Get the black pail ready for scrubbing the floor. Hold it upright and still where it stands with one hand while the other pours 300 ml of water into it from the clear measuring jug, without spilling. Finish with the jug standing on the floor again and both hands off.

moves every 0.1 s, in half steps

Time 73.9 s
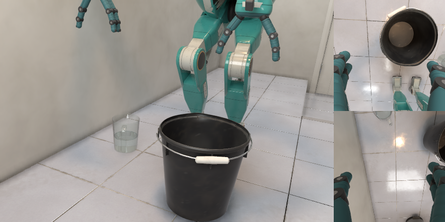C520 R442520497500600499590499456126t500425646i512574647m488574647e428458571 L553528447501600500410501543126t500575645i512426647m488426647e622464471

Lt500499500i500501500m500501500
R504504505504498499500 L502498499t500491500i500509500m500509500
R507510513510494499500 L505496496501502502500t500488500i500512500m500512500
R511516519518490498500 L508494493501502504500t500489500i500511500m500511500
R517520524525486498500 L510492492504502505500t500492500i500511500m500511500
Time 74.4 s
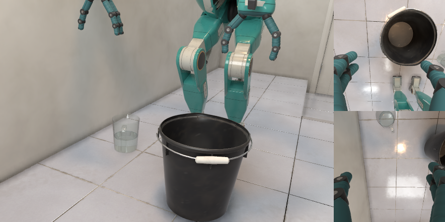C520 R444522500501600507592502460126t500425646i512574647m488574647e429459569 L553527446499600500410499544109t500564646i512438647m488438647e624463471

R521524529528484496500 L510490492504502505500t500493500i500511500m500511500
R522528532530482496500 L510490492502502506500t500494500i500511500m500511500
R522530532531480497500 L512490492502504506500t500494500i500511500m500511500
R520530533531480497500 L514490491505504507500t500494500i500511500m500511500
R523530534533482497500e521508465 L515488488505504507500t500493500i500504500m500504500
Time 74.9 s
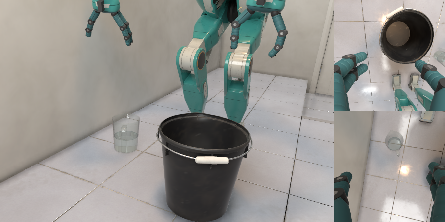C520 R450530509501594534597508478126t500425646i512574647m488574647e434462561 L556524444494600503412493547083t500554646i512454647m488454647e628461471

R523530534532482495500e517496460 L515486488505504507500t500492500i500504500m500504500
R523530534532482495500e517490458 L515486488505504507500t500491500i500503500m500503500
R523530534533482497500e521492457 L515488488503504508500t500500499
R525530534533482497500e528498454 L514490491502504506500t500491499i500511499m500511499
R523530534530482496500e533500454 L512490492504504505500t500498500i500501500m500501500
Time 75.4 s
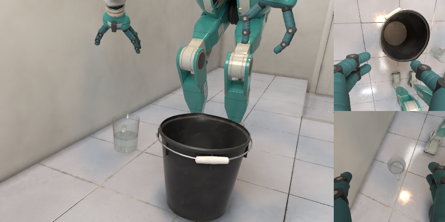C520 R457539520495577563600507500126t500425646i512574647m488574647e440461550 L560521441487599507415485550064t500543645i512462647m488462647e633459471

R523530534530480496500e538504457 L512488492504502505500t500497500
R523530534530482496500e542510457 L512490492504502505500
R522528532530484496500e548518462 L510494492
R518526527527484497500e549522470 L508494493501502504500
R517522524521486499500e541520477 L507494495501502504500
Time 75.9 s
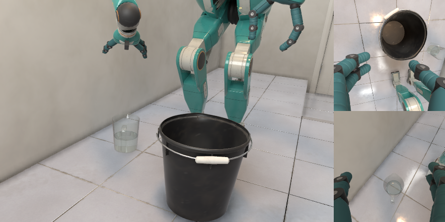C520 R462546530485558580598502517126t500425646i512574647m488574647e452465539 L563518439483598510416481551066t500543646i512459647m488459647e636457472

R513516519516490498500e533516484 L507494495501502504500
R508508510510494499500e522508490
R503504503
L500500500
hold
hold
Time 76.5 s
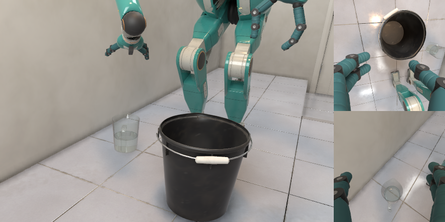C520 R463548532482553583598500521126t500425646i512574647m488574647e457467537 L564518439482598511417479552066t500542646i512459647m488459647e637456472

R500502500 L500504500
R501510502e496520508 L500512500502500499500e501508497
R501522502e494538513 L501524502e502516495
R501534502e491550512 L501532502e504526494
R500540500502500499500e493554509 L500540500e504536494
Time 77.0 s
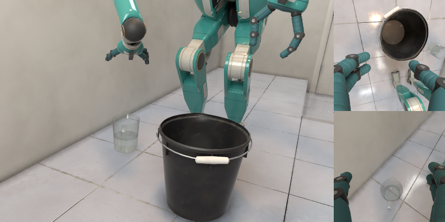C520 R464552532482553583598500521126t500425646i512574647m488574647e456474539 L564522439483598511417479552066t500543646i512459647m488459647e637460471

R501550502e496560506 L500550500e502542493
R501554502e498562505 L500554500e502544493
R500552500e494558506 L500552500e502544493
R500546500e489554504 L500544500e504544492
R500542500e485552505 L500542500e504542492
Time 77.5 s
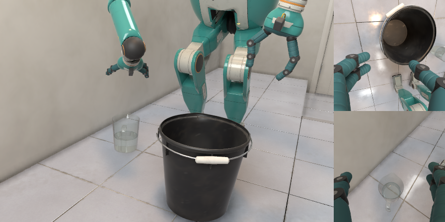C520 R464566532483552583598499521126t500425646i512574647m488574647e455490540 L564536439483598512417479552066t500543646i512459647m488459647e638472469

R500542500e486552503 L500542500e504542492
R500544500e487550500 L500544500e503544490
R498540501e484546497 L499540498e503542490
R500536500e482542498 L499536498e503540490
R500540500e485544495 L500540500e503540490
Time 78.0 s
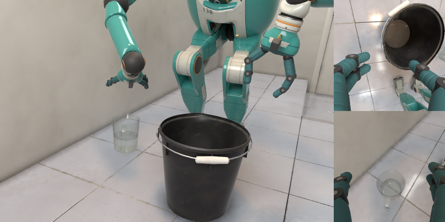C520 R464578532482552583598499521126t500425646i512574647m488574647e450503540 L564549439483598511417479552066t500543646i512459647m488459647e639483467

R499540498e483544495 L500540500e503540490
R499540498e483544495 L502540499e503542490
R500540500e483544495 L500538500e504542492
R500540500e483544495 L500540500e504542492
R499538498e483544495 L500538500e503540490
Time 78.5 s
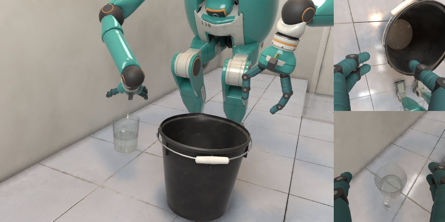C520 R464588532482553583598499521126t500425646i512574647m488574647e446515539 L564559439483598511417479552066t500543646i512459647m488459647e640495465

R499536498e484542497 L499538498e504538492
R500538500e486542497 L499536498e504538492
R500540500e490544497 L500538500e504538492
R499540498e493542498 L500540500e502538495
R499536498498500501500e494538500 L500536500e503534497
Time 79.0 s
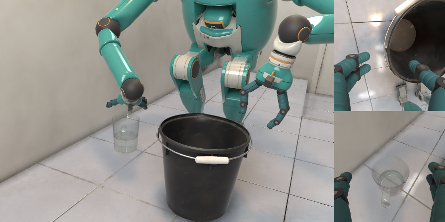C520 R463600532482553583598499521126t500425646i512574647m488574647e443527538 L564570438483598511417479552066t500543646i512459647m488459647e641505463

R500530500e492534501 L500530500e503528497
R500522500e494526502 L500520500e503520497
R500512500 L500510500
hold
hold
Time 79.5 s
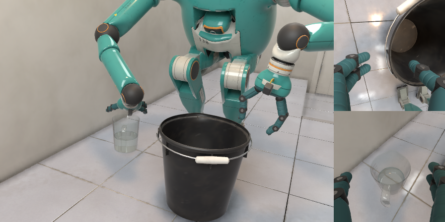C520 R463604532482553583598500521126t500425646i512574647m488574647e442532538 L564574439483598511417479552066t500543646i512459647m488459647e641509462

L500502500
hold
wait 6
R499514509e501500497 L500504500
R496530518e501498496 L498508501498500501500
R496542525e503498490 L499512503
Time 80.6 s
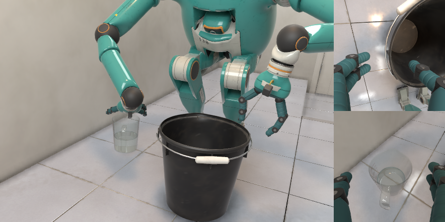C520 R463608534482553583598500521126t500425646i512574647m488574647e442532538 L564575439482598511417479552066t500543646i512459647m488459647e641510463

R497548527e507498489 L497512503
R493556528e516508490 L497512503
R492562526e523520500 L499512503
R494560525e526528508 L499512503
R494554524e526528508 L498512501
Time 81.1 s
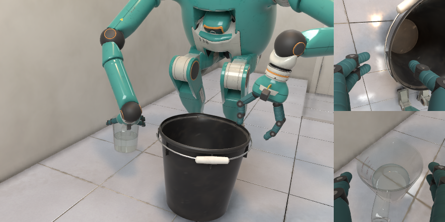C520 R462623541482553583598500521126t500425646i512574647m488574647e447536537 L563578439482598511417479552066t500543646i512459647m488459647e641512463

R495546521 L498510501
R497538516 L498508501
R498530513 L499508503
R499522509 L499506503
L500504500
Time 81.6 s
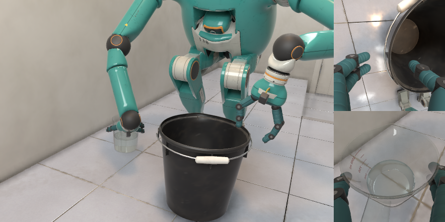C520 R461632545482553583598500521126t500425646i512574647m488574647e453541538 L563580440482598511417479552066t500543646i512459647m488459647e640513463

hold
R500500500
hold
Rt500504500i500496500m500496500 Lt500496500i500504500m500504500
Rt500505500i500495500m500495500 L499504503t500495500i500505500m500505500
R501502502 L499508503t500495500
Rt500504500i500496500m500496500 L499510503t500495500i500505500m500505500
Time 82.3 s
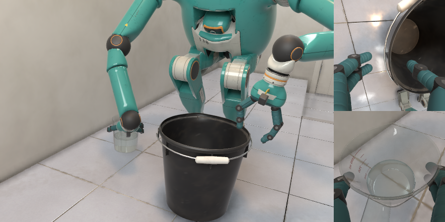C520 R461632545482553583598500521122t500430646i512569647m488569647e453541538 L563581440482598511417479552058t500538646i512463647m488463647e640513463

R503500501t500504500i500496500m500496500 L497512503t500497500i500502500m500502500
Ri500496500m500496500 L497514503t500488498i500509498m500509498
R500500500t500503500i500496500m500496500 L496516501t500496499i500503499m500503499
Rt500503500i500496500m500496500 L496518501t500489498i500509499m500509499
Ri500500499m500496500 L496518501t500504501i500498501m500498501
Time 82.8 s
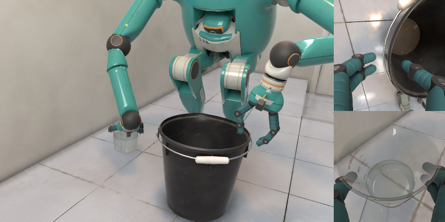C520 R461632546482553583598500521111t500435646i512564647m488562647e453541539 L562585440482598511417479552042t500529644i512470646m488470646e639516464

Rt500503500i500501500m500496500 L499518503
Rt500503500m500500499 L497518503
Rt500501500i500499501m500501500 L496516501
Rt500509502i500490502m500491502 L498512501
Rt500521502i500480502m500481502 L498510501
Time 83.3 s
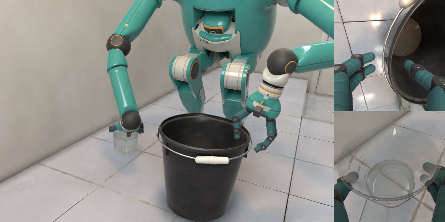C520 R461632546482553583598500521108t500438646i512564647m488561647e453541539 L561589441482598511417479552049t500533645i512468647m488468647e638518465

Rt500531500i500474501m500475501 L498510501
Rt500531500 L498508501
Rt500531500i500475501m500476501 L498506501
hold
hold
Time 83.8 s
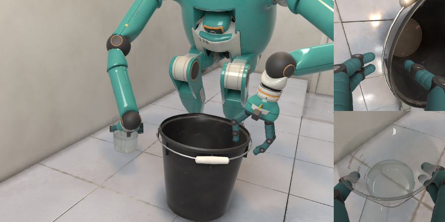C520 R461632545482553583598500521104t500439646i512562647m488559647e453541539 L561591441482598511417479552049t500533645i512468647m488468647e637519465

hold
R500486500 Lt500495500i500505500m500505500
R500470500501502502500
R500454500501504502500 Lt500495500i500505500m500505500
R500440500502506499500 Lt500495500i500505500m500505500
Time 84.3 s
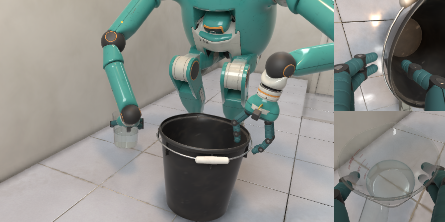C520 R461627546483553583598501520104t500439646i512562647m488559647e448538540 L561591441482598511417479552040t500529645i512472647m488472647e637519465

R499426498502506499500 Lt500495500i500505500m500505500
R501416497502508499500e445454507 Lt500495500i500505500m500505500
R502406493502510499500e446446504 Lt500495500i500505500m500505500
R504398488502514499500e447432495 Lt500495500i500505500m500505500
R508398476500520500500e456426484 Lt500495500i500505500m500505500
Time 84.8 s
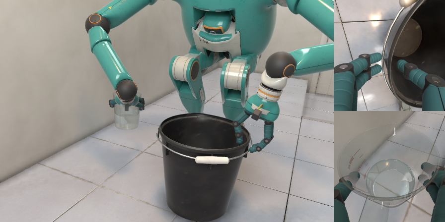C520 R462601543492554584600500510104t500439646i512562647m488559647e433524541 L561591441482598511417479552024t500521645i512480647m488480647e637519465

R512400464503526501500e466430482 Lt500495500i500505500m500505500
R519410451502532499500e479446482 Lt500495500i500505500m500505500
R521422439502536499500 Lt500495500i500505500m500505500
R523434434502538499500 Lt500495500i500505500m500505500
R523444434502538499500 Lt500495500i500501500m500502500
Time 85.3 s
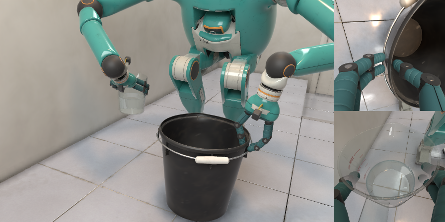C520 R468580529518553583598500478104t500439646i512562647m488559647e427510538 L561591441482598511417480552012t500514646i512485647m488486647e637519465

R524450432500538500500 Lt500499499i500502499
R522456431500536500500 Lt500495498i500506498m500506498
R524460430500536500500 Lm500506498
R526462429498538501500 Lt500495498
R526464431497536503500e503484484 Li500505498m500505498
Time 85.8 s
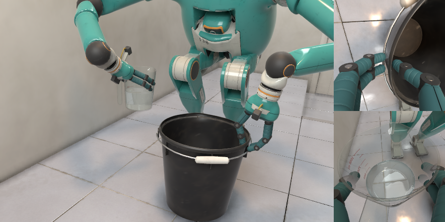C520 R475569510545554571584500446104t500439646i512562647m488559647e427507534 L561591441483598511417480552011t500513645i512486647m488486647e637519465

R526464429496536506500e502480487
R526466431494536508500e500480489
R526468431491534510500e500480487
R526470431490532512500
R525474434489530517500
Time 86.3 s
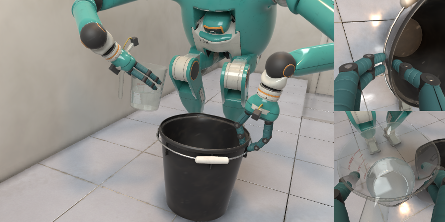C520 R482562492558562552565502424104t500439646i512562647m488559647e428502531 L561591441483598511417480552010t500513645i512486647m488486647e637519465

R525478438488528521500
R525480440490526525500
R524484443489524527500
R521486446489520529500
R520488450490518531500
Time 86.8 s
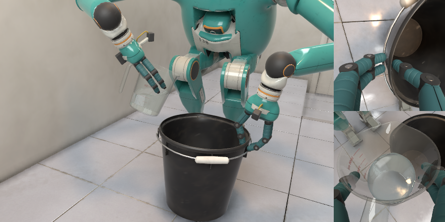C520 R489558474549582530543508410104t500439646i512562647m488559647e430496525 L561591441483598511417480552009t500513645i512488646m488486647e637519465

R521490452490516531500
R521492452492516532500i500474502
R519492453492516532500
R519494457494514530500
R516494462495512527500
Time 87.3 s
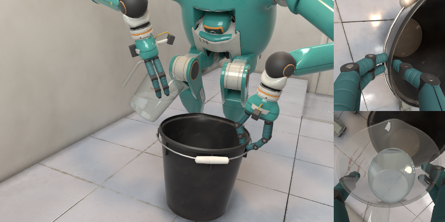C520 R494557462527594519527512404104t500439646i512562647m488559647e438490515 L561591441483598511417480552008t500513645i512490645m488486647e637519465

R514494467496510525500
R511494473497508520500
R510496480499506515500
R507496485500506511500
R504494492498504507500
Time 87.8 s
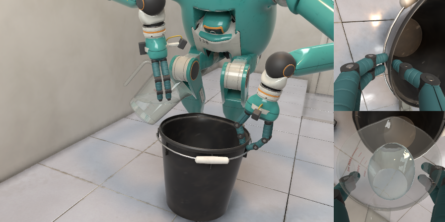C520 R497557456514598516518513403104t500439646i512562647m488558647e446487508 L561591441482598511417479552008t500513645i512490645m488486647e637519465

hold
R500496500
hold
hold
hold
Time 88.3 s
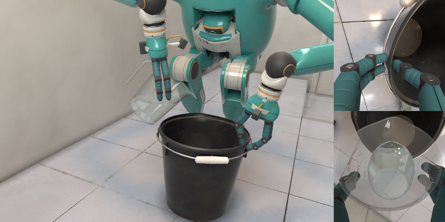C520 R497557456514598516518513403104t500439646i512562647m488558647e447487508 L561591441482598511417479552008t500513645i512490645m488486647e637519465

R500496500501500502500
hold
hold
hold
hold
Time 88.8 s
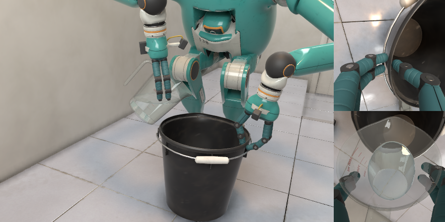C520 R497557456513598516518513403104t500439646i512562647m488558647e447487508 L561591441482598511417479552008t500513645i512490645m488486647e637519465

hold
hold
Ri500473501m500478500
hold
hold
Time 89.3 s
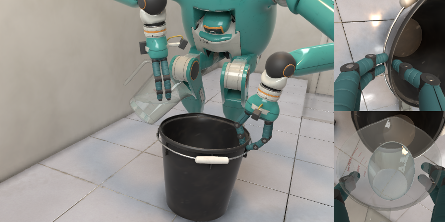C520 R497557456513598516518513403104t500439646i512562647m488558647e447487508 L561591441482598511417479552008t500513645i512490645m488486647e637519465

hold
hold
hold
hold
hold
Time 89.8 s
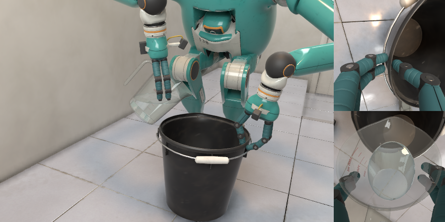C520 R497557456513598516518513403104t500439646i512562647m488558647e447487508 L561591441482598511417479552008t500513645i512490645m488486647e637519465

hold
R500500500498498507500
R502506499498498513500
R504510501497500520500
R504512501496500525500
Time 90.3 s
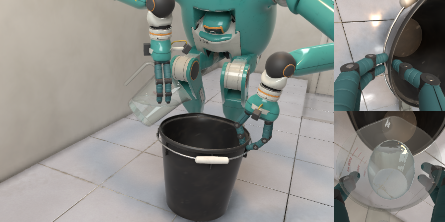C520 R497559456503599514517513402104t500439646i512562647m488558647e449486506 L561591441483598511417479552008t500513645i512490645m488486647e637519465

R504510501497500527500
R505508502496500525500
R507506502497500520500
R507504502499500520500
R506502500498500518500
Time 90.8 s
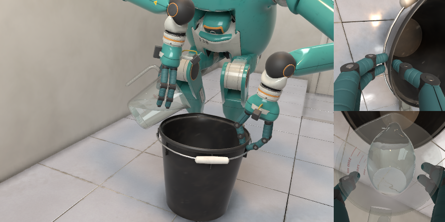C520 R498562456483598511514514402103t500439646i512562647m488558647e457485502 L561591441482598511417479552008t500513645i512490645m488486647e637519465

R506500500498498513500
R504498499499500509500
R504498501500500506500e514494493
R503498501500500506500e513494493
R502498499e511496494
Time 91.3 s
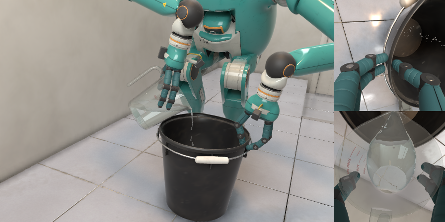C520 R499563456476597511514514402103t500439646i512562647m488557647e461485500 L561591441482598511417479552008t500513645i512490645m488486647e637519465

R504498499499500504500e508498497
R504496501500500506500e511498496
R504496501500500506500e511498496
R502498499500500506500e511498496
R502498499500500506500e509498497
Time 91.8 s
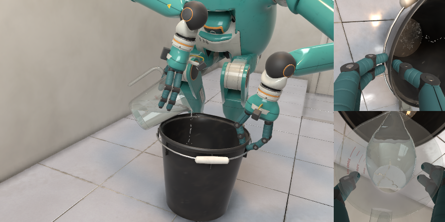C520 R500563456472595511513515402103t500439646i512562647m488557647e463485499 L561591441482598511417479552008t500513645i512490645m488486647e637519465

R504498499500500506500e513498495
R504498501500500506500e513498495
R504498501498500507500i500472502m500480501e511498496
R504498501498500507500e511498496
R504498501500500506500e513498495
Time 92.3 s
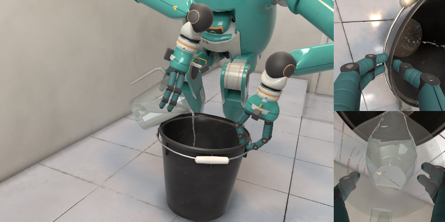C520 R501564456467594510512515402103t500439646i512562647m488557647e466485498 L561591441482598511417479552008t500513645i512490645m488486647e637519465

R504496499500500506500e513498495
R504496499500500506500e513500495
R504498501500500506500e510500499
R504498501500500506500e510498499
Re509496497
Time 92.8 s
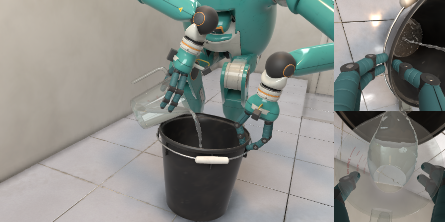C520 R501564456463592510512515402103t500439646i512562647m488557647e469485497 L561591441482598511417479552008t500513645i512490645m488486647e637519465

R502494499499500504500
R502494499499500504500
R503494501499500504500
hold
R502496499
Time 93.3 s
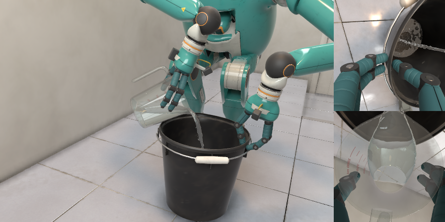C520 R501563457460591510511515402103t500439646i512562647m488557647e470485497 L561591441482598511417479552008t500513645i512490645m488486647e637519465

hold
hold
hold
hold
hold
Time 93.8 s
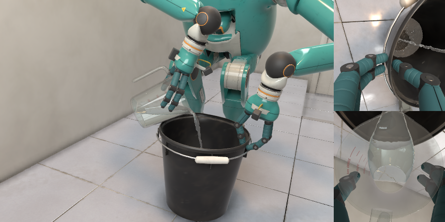C520 R502563456460591510511515402103t500439646i512562647m488557647e471485497 L561591441482598511417479552008t500513645i512490645m488486647e637519465

R500498500500500500500
R494496500501500491500
R487494500501500480500
R481490500502500470500
R481488500502500465500
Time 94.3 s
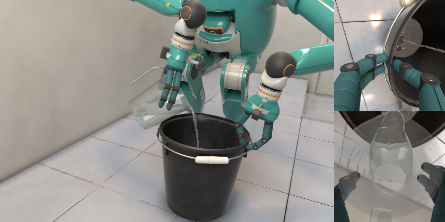C520 R499562456477597511514514402103t500439646i512562647m488557647e462484499 L561591441482598511417479552008t500513645i512490645m488486647e637519465

R483484500502500465500
R485480499501500466500
R489482500501500472500
R493484498501500480500
R497490499
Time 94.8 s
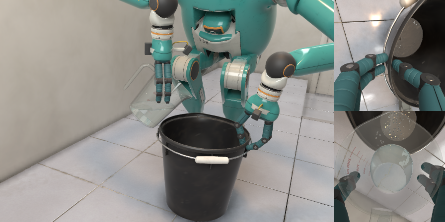C520 R496559456501599512517512402103t500439646i512562647m488557647e449486506 L561591441482598511417479552008t500513645i512490645m488486647e637519465

hold
hold
hold
R500496500
hold
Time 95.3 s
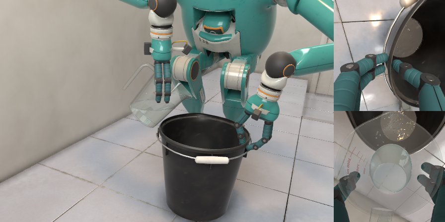C520 R496559456502599512517512402103t500439646i512562647m488557647e449486506 L561591441483598511417480552008t500513645i512490645m488486647e637519465

hold
hold
hold
hold
hold
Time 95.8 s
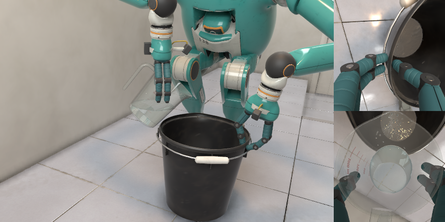C520 R496559456502599512517512402103t500439646i512562647m488557647e449486506 L561591441482598511417479552008t500513645i512490645m488486647e637519465

hold
hold
hold
hold
Ri500471502
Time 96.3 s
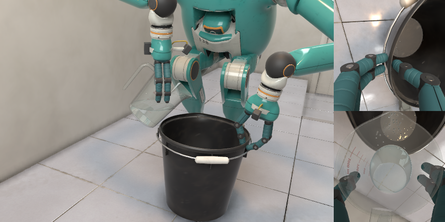C520 R496559456502599512517512402103t500439646i512562647m488557647e449486506 L561591441482598511417479552008t500513645i512490645m488486647e637519465

hold
hold
hold
hold
R500496500499500504500
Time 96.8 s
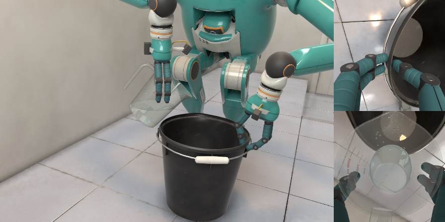C520 R496559456502599512517512402103t500439646i512562647m488557647e449486506 L561591441482598511417479552008t500513645i512490645m488486647e637519465

R500496500498500511500
R503498501497500516500
R505502502497500520500e524486485
R506504500496500525500
R506506500496498529500
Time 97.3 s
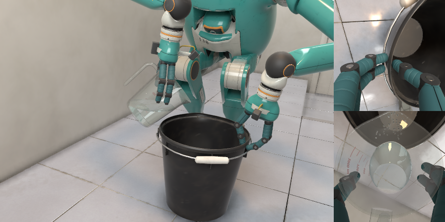C520 R497560456484598509515511402103t500439646i512562647m488557647e454483503 L561591441482598511417479552008t500513645i512490645m488486647e637519465

R507508502497500529500
R509504501497500527500
R511504500497500522500
R511506500499500522500
R511504500500500519500
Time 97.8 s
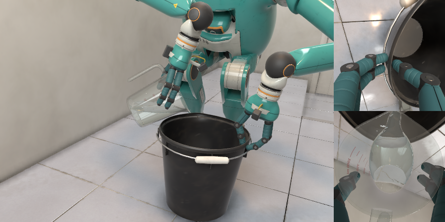C520 R499562457462592507513513402103t500439646i512562647m488557647e465484498 L561591441482598511417480552008t500513645i512490645m488486647e637519465

R509502501500500517500
R508500499499500515500
R508500499498500513500
R506500500499500509500
R504500501500498506500
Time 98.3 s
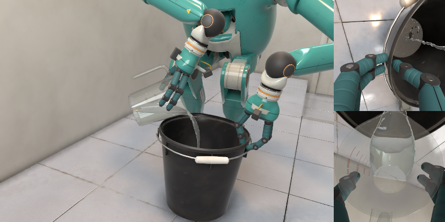C520 R500563457453588507511513402103t500439646i512562647m488557647e472485496 L561591441482598511417479552008t500513645i512490645m488486647e637519465

R504500501501500508500
R504498501501500508500
R504498501498500507500
R504498501498500507500
R506496500500500506500e518496496
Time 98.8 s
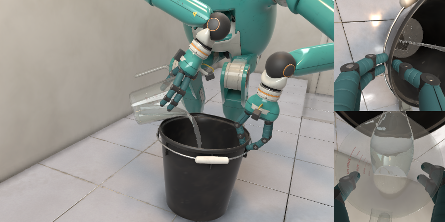C520 R501563457447585506511514402103t500439646i512562647m488557647e476486496 L561591441482598511417479552008t500513645i512490645m488486647e637519465

R504496501500500506500e516494496
R502496499e511496496
R502498499499500504500
hold
hold
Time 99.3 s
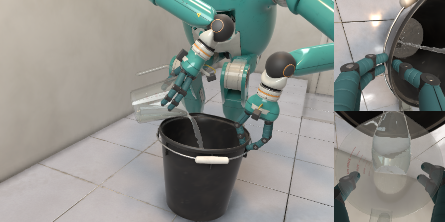C520 R502563457445583506510514401103t500439646i512562647m488557647e479485495 L561591441482598511417479552008t500513645i512490645m488486647e637519465

hold
hold
hold
hold
hold
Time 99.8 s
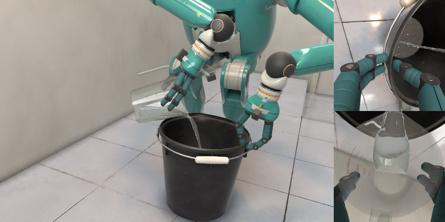C520 R502563457445583506510514401103t500439646i512562647m488557647e479485495 L561591441482598511417479552008t500513645i512490645m488486647e637519465

R500498500501500497500
R494498500500500489500
R487498500501500480500
R483492500503500471500
R481488500501500466500
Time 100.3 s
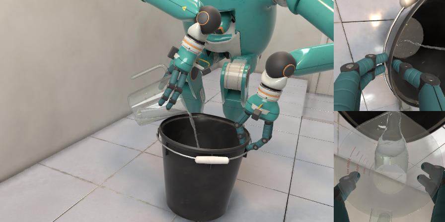C520 R499562456460591507513513402103t500439646i512562647m488557647e470484497 L561591441482598511417479552008t500513645i512490645m488486647e637519465

R481484500500500464500
R484482502502500465500
R489484500501500474500
R493488498500500483500
R496492499501500491500
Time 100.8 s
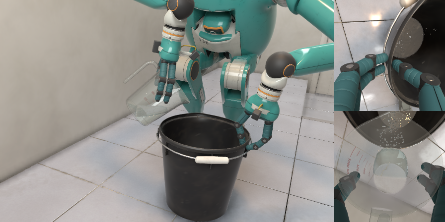C520 R496559456484598507516510402103t500439646i512562647m488557647e454483503 L561591441482598511417479552008t500513645i512490645m488486647e637519465

hold
R500498500500500500500
hold
hold
Ri500470501
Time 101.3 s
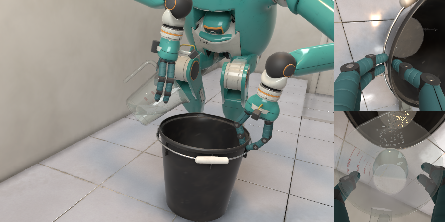C520 R496559456484598508516510402103t500439646i512562647m488557647e453483503 L561591441482598511417479552008t500513645i512490645m488486647e637519465

hold
hold
hold
hold
hold
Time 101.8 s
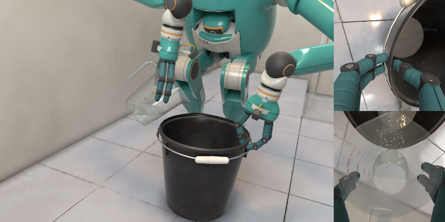C520 R496559456484598508516510402103t500439646i512562647m488557647e453483503 L561591441482598511417479552008t500513645i512490645m488486647e637519465

hold
hold
hold
hold
R496496508500498494500 Li500501500m500504499
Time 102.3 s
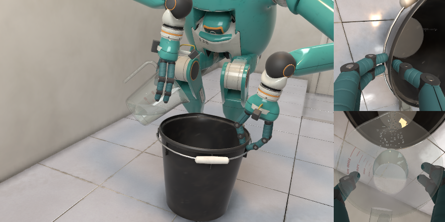C520 R496559457485599508516510402103t500439646i512562647m488557647e453483503 L561591441482598511417479552008t500513645i512490645m488486647e637519465

R493496517502494487500 Lt500499500m500501500
R488494526503492484500e460496525 Lt500501500i500499500m500499500
R487496530501490480500e454496531 Lt500502500i500498500m500498500
R484496533502490476500e445500541 Lt500504500i500496500m500496500
R484496538503488473500 Lt500505500i500495500m500495500
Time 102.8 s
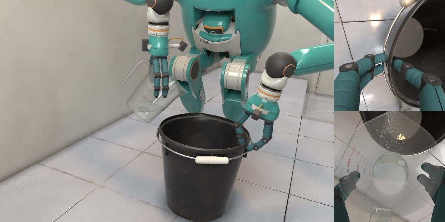C520 R493558464503600509526507404103t500439646i512562647m488557647e442483511 L561591441482598511417479552014t500516645i512487646m488483647e637519465

R481494543506486470500 Lt500512500i500487501m500489500
R479492548508484468500 L500496500t500519500i500479501m500482500
R477494549507484466500 L502486499t500525500i500474501m500476500
R478496550508482468500 L504472499t500527500i500472500m500473499
R477496553510480469500 L504458499t500527500i500471500m500472499
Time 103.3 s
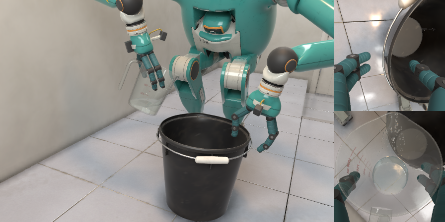C520 R488556478530594518543503410103t500439646i512562647m488557647e428486526 L561587441482598511417479552075t500547646i512456647m488454647e638518464

R477498553511478471500 L503450497t500527500i500473500m500477500
R475500556511476473500 L505440496t500522500i500475499m500476499
R475504560512474474500 L507432495
R474506563512472479500 L507432495t500506500
R473510567510470481500e487508528 L505434496t500505499
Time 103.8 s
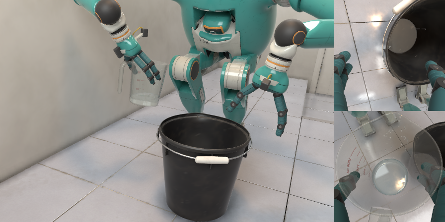C520 R481557494544582536564499423103t500439646i512562647m488557647e421491537 L562570440482598510417479552126t500573646i512426646m488426646e641509462

R473512567510466486500e489504523 L506442498t500503499
R474516569509464490500e492504518 L506452498
R474518569508464493500e493508517 L503464497
R474520571507462495500e493506517 L502472499
R474520569505462496500e493504517
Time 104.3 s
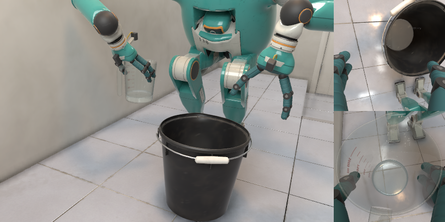C520 R474562512536576554584498446103t500439646i512562647m488557647e419492543 L563559440482598511417479552126t500575645i512426646m488426646e643503461

R475522566504462499500e493506517 L500496500
R477526566502462499500e493506517
R477532566502464499500e493504517
R477540566502464499500
R479550565502462499500
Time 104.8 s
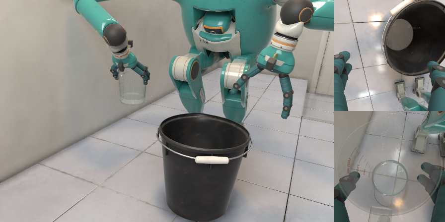C520 R467570530516575564598498478103t500439646i512562647m488557647e417494547 L563559440482598511417479552126t500575645i512426646m488426646e643502461

R479566561502462499500
R482580555503466501500
R486590543503472501500
R489598529500478500500e520552491
R492604518500484500500e526554484
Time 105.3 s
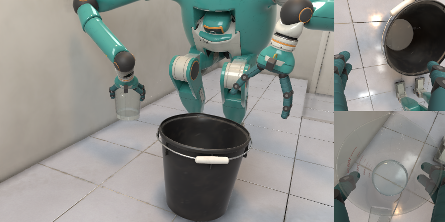C520 R462593544497574567600498507103t500439646i512562647m488557647e420506547 L563559440482598511417479552126t500575645i512426646m488426646e643503461

R496606512500488500500
R499600504498490501500
R500592500498492501500
R500582500498494501500
R500572500498496501500
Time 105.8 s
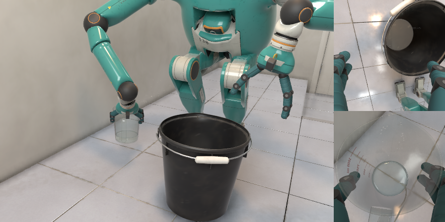C520 R462622545491574567599498517103t500439646i512562647m488557647e430523544 L563559440482598511417479552126t500575645i512426646m488426646e643503461

R499560498498496501500
R499548498e528528490
R499536498500498500500e522520490
R500524500500498500500e515514495
R502512499
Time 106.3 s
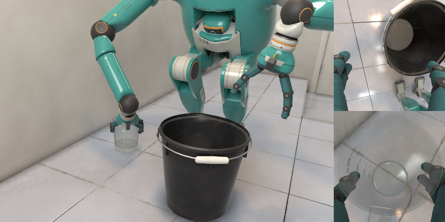C520 R462632545489573567598498519103t500439646i512562647m488557647e437530542 L563559440482598511417479552126t500575645i512426646m488426646e643503461

hold
R500510500
Ri500474502m500477501
R500512500t500523501i500481502m500483501
Rt500508501i500493501m500494501
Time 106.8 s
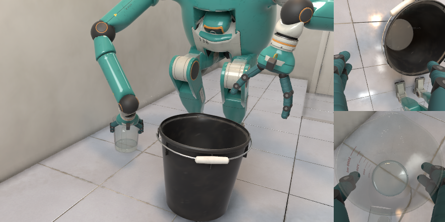C520 R461632545489573567598498519103t500439646i512562647m488558647e437530542 L563559440482598511417479552126t500575645i512426646m488426646e643503461

Rt500499500i500501500m500501500
Rt500498500i500502500m500502500
Rt500497500i500503500m500503500
Rt500496500i500504500m500504500
Rt500488499i500509500m500513500
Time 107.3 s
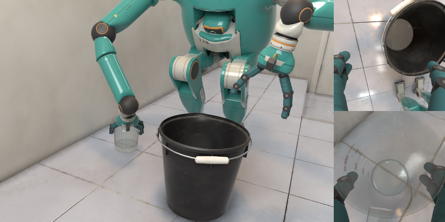C520 R461633545489574567598498519111t500436646i512566647m488561647e438531542 L563559440482598511417479552126t500575645i512426646m488426646e643503461

Rt500490500m500513500
hold
Rt500498500
hold
hold
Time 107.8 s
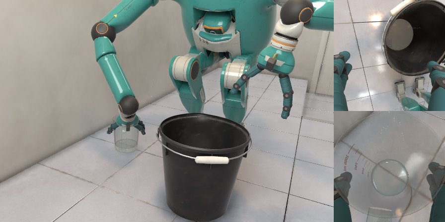C520 R462633545489574567598498519126t500425646i512574647m488574647e438531542 L563559440482598511417479552126t500575645i512426646m488426646e643503461

R500498500
R502490495
R502482489
R504470482
R504460475
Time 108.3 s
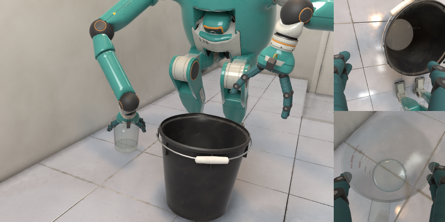C520 R462629543489574567598498519126t500425646i512574647m488574647e436529541 L563559440482598511417479552126t500575645i512426646m488426646e643503461

R506448468
R508438463
R510428456
R511424454
R508430457e491460476
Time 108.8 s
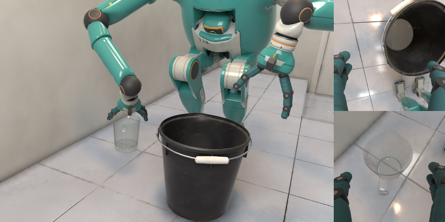C520 R465610531489574566598498519126t500425646i512574647m488574647e433520537 L563559440482598511417479552126t500575645i512426646m488426646e643503461

R507438461
R506448470
R506458475
R503478486
R501492496
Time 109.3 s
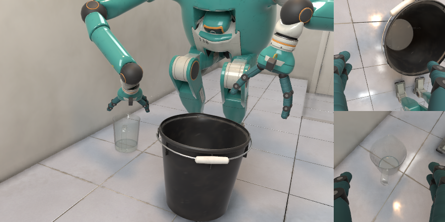C520 R466599525489574566598498519126t500425646i512574647m488574647e431513533 L563559440482598511417479552126t500575645i512426646m488426646e643502461

R500500500
hold
hold
hold
hold
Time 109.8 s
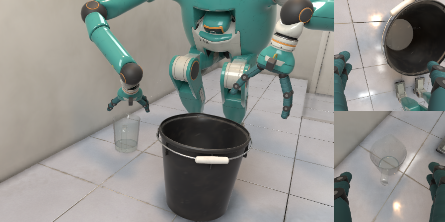C520 R466599525489574567598498519126t500425646i512574647m488574647e431513533 L563559440482598511417479552126t500575645i512426646m488426646e643502461

hold
hold
hold
hold
hold
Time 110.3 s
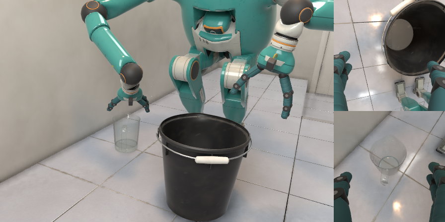C520 R466599525489574567598498519126t500425646i512574647m488574647e432513533 L563559440482598511417479552126t500575645i512426646m488426646e643502461

hold
hold
hold
hold
hold
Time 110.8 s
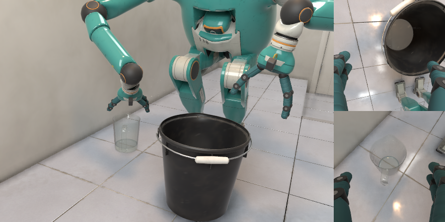C520 R466599525489574567598498519126t500425646i512574647m488574647e432513533 L563559440482598511417479552126t500575645i512426646m488426646e643502461

done
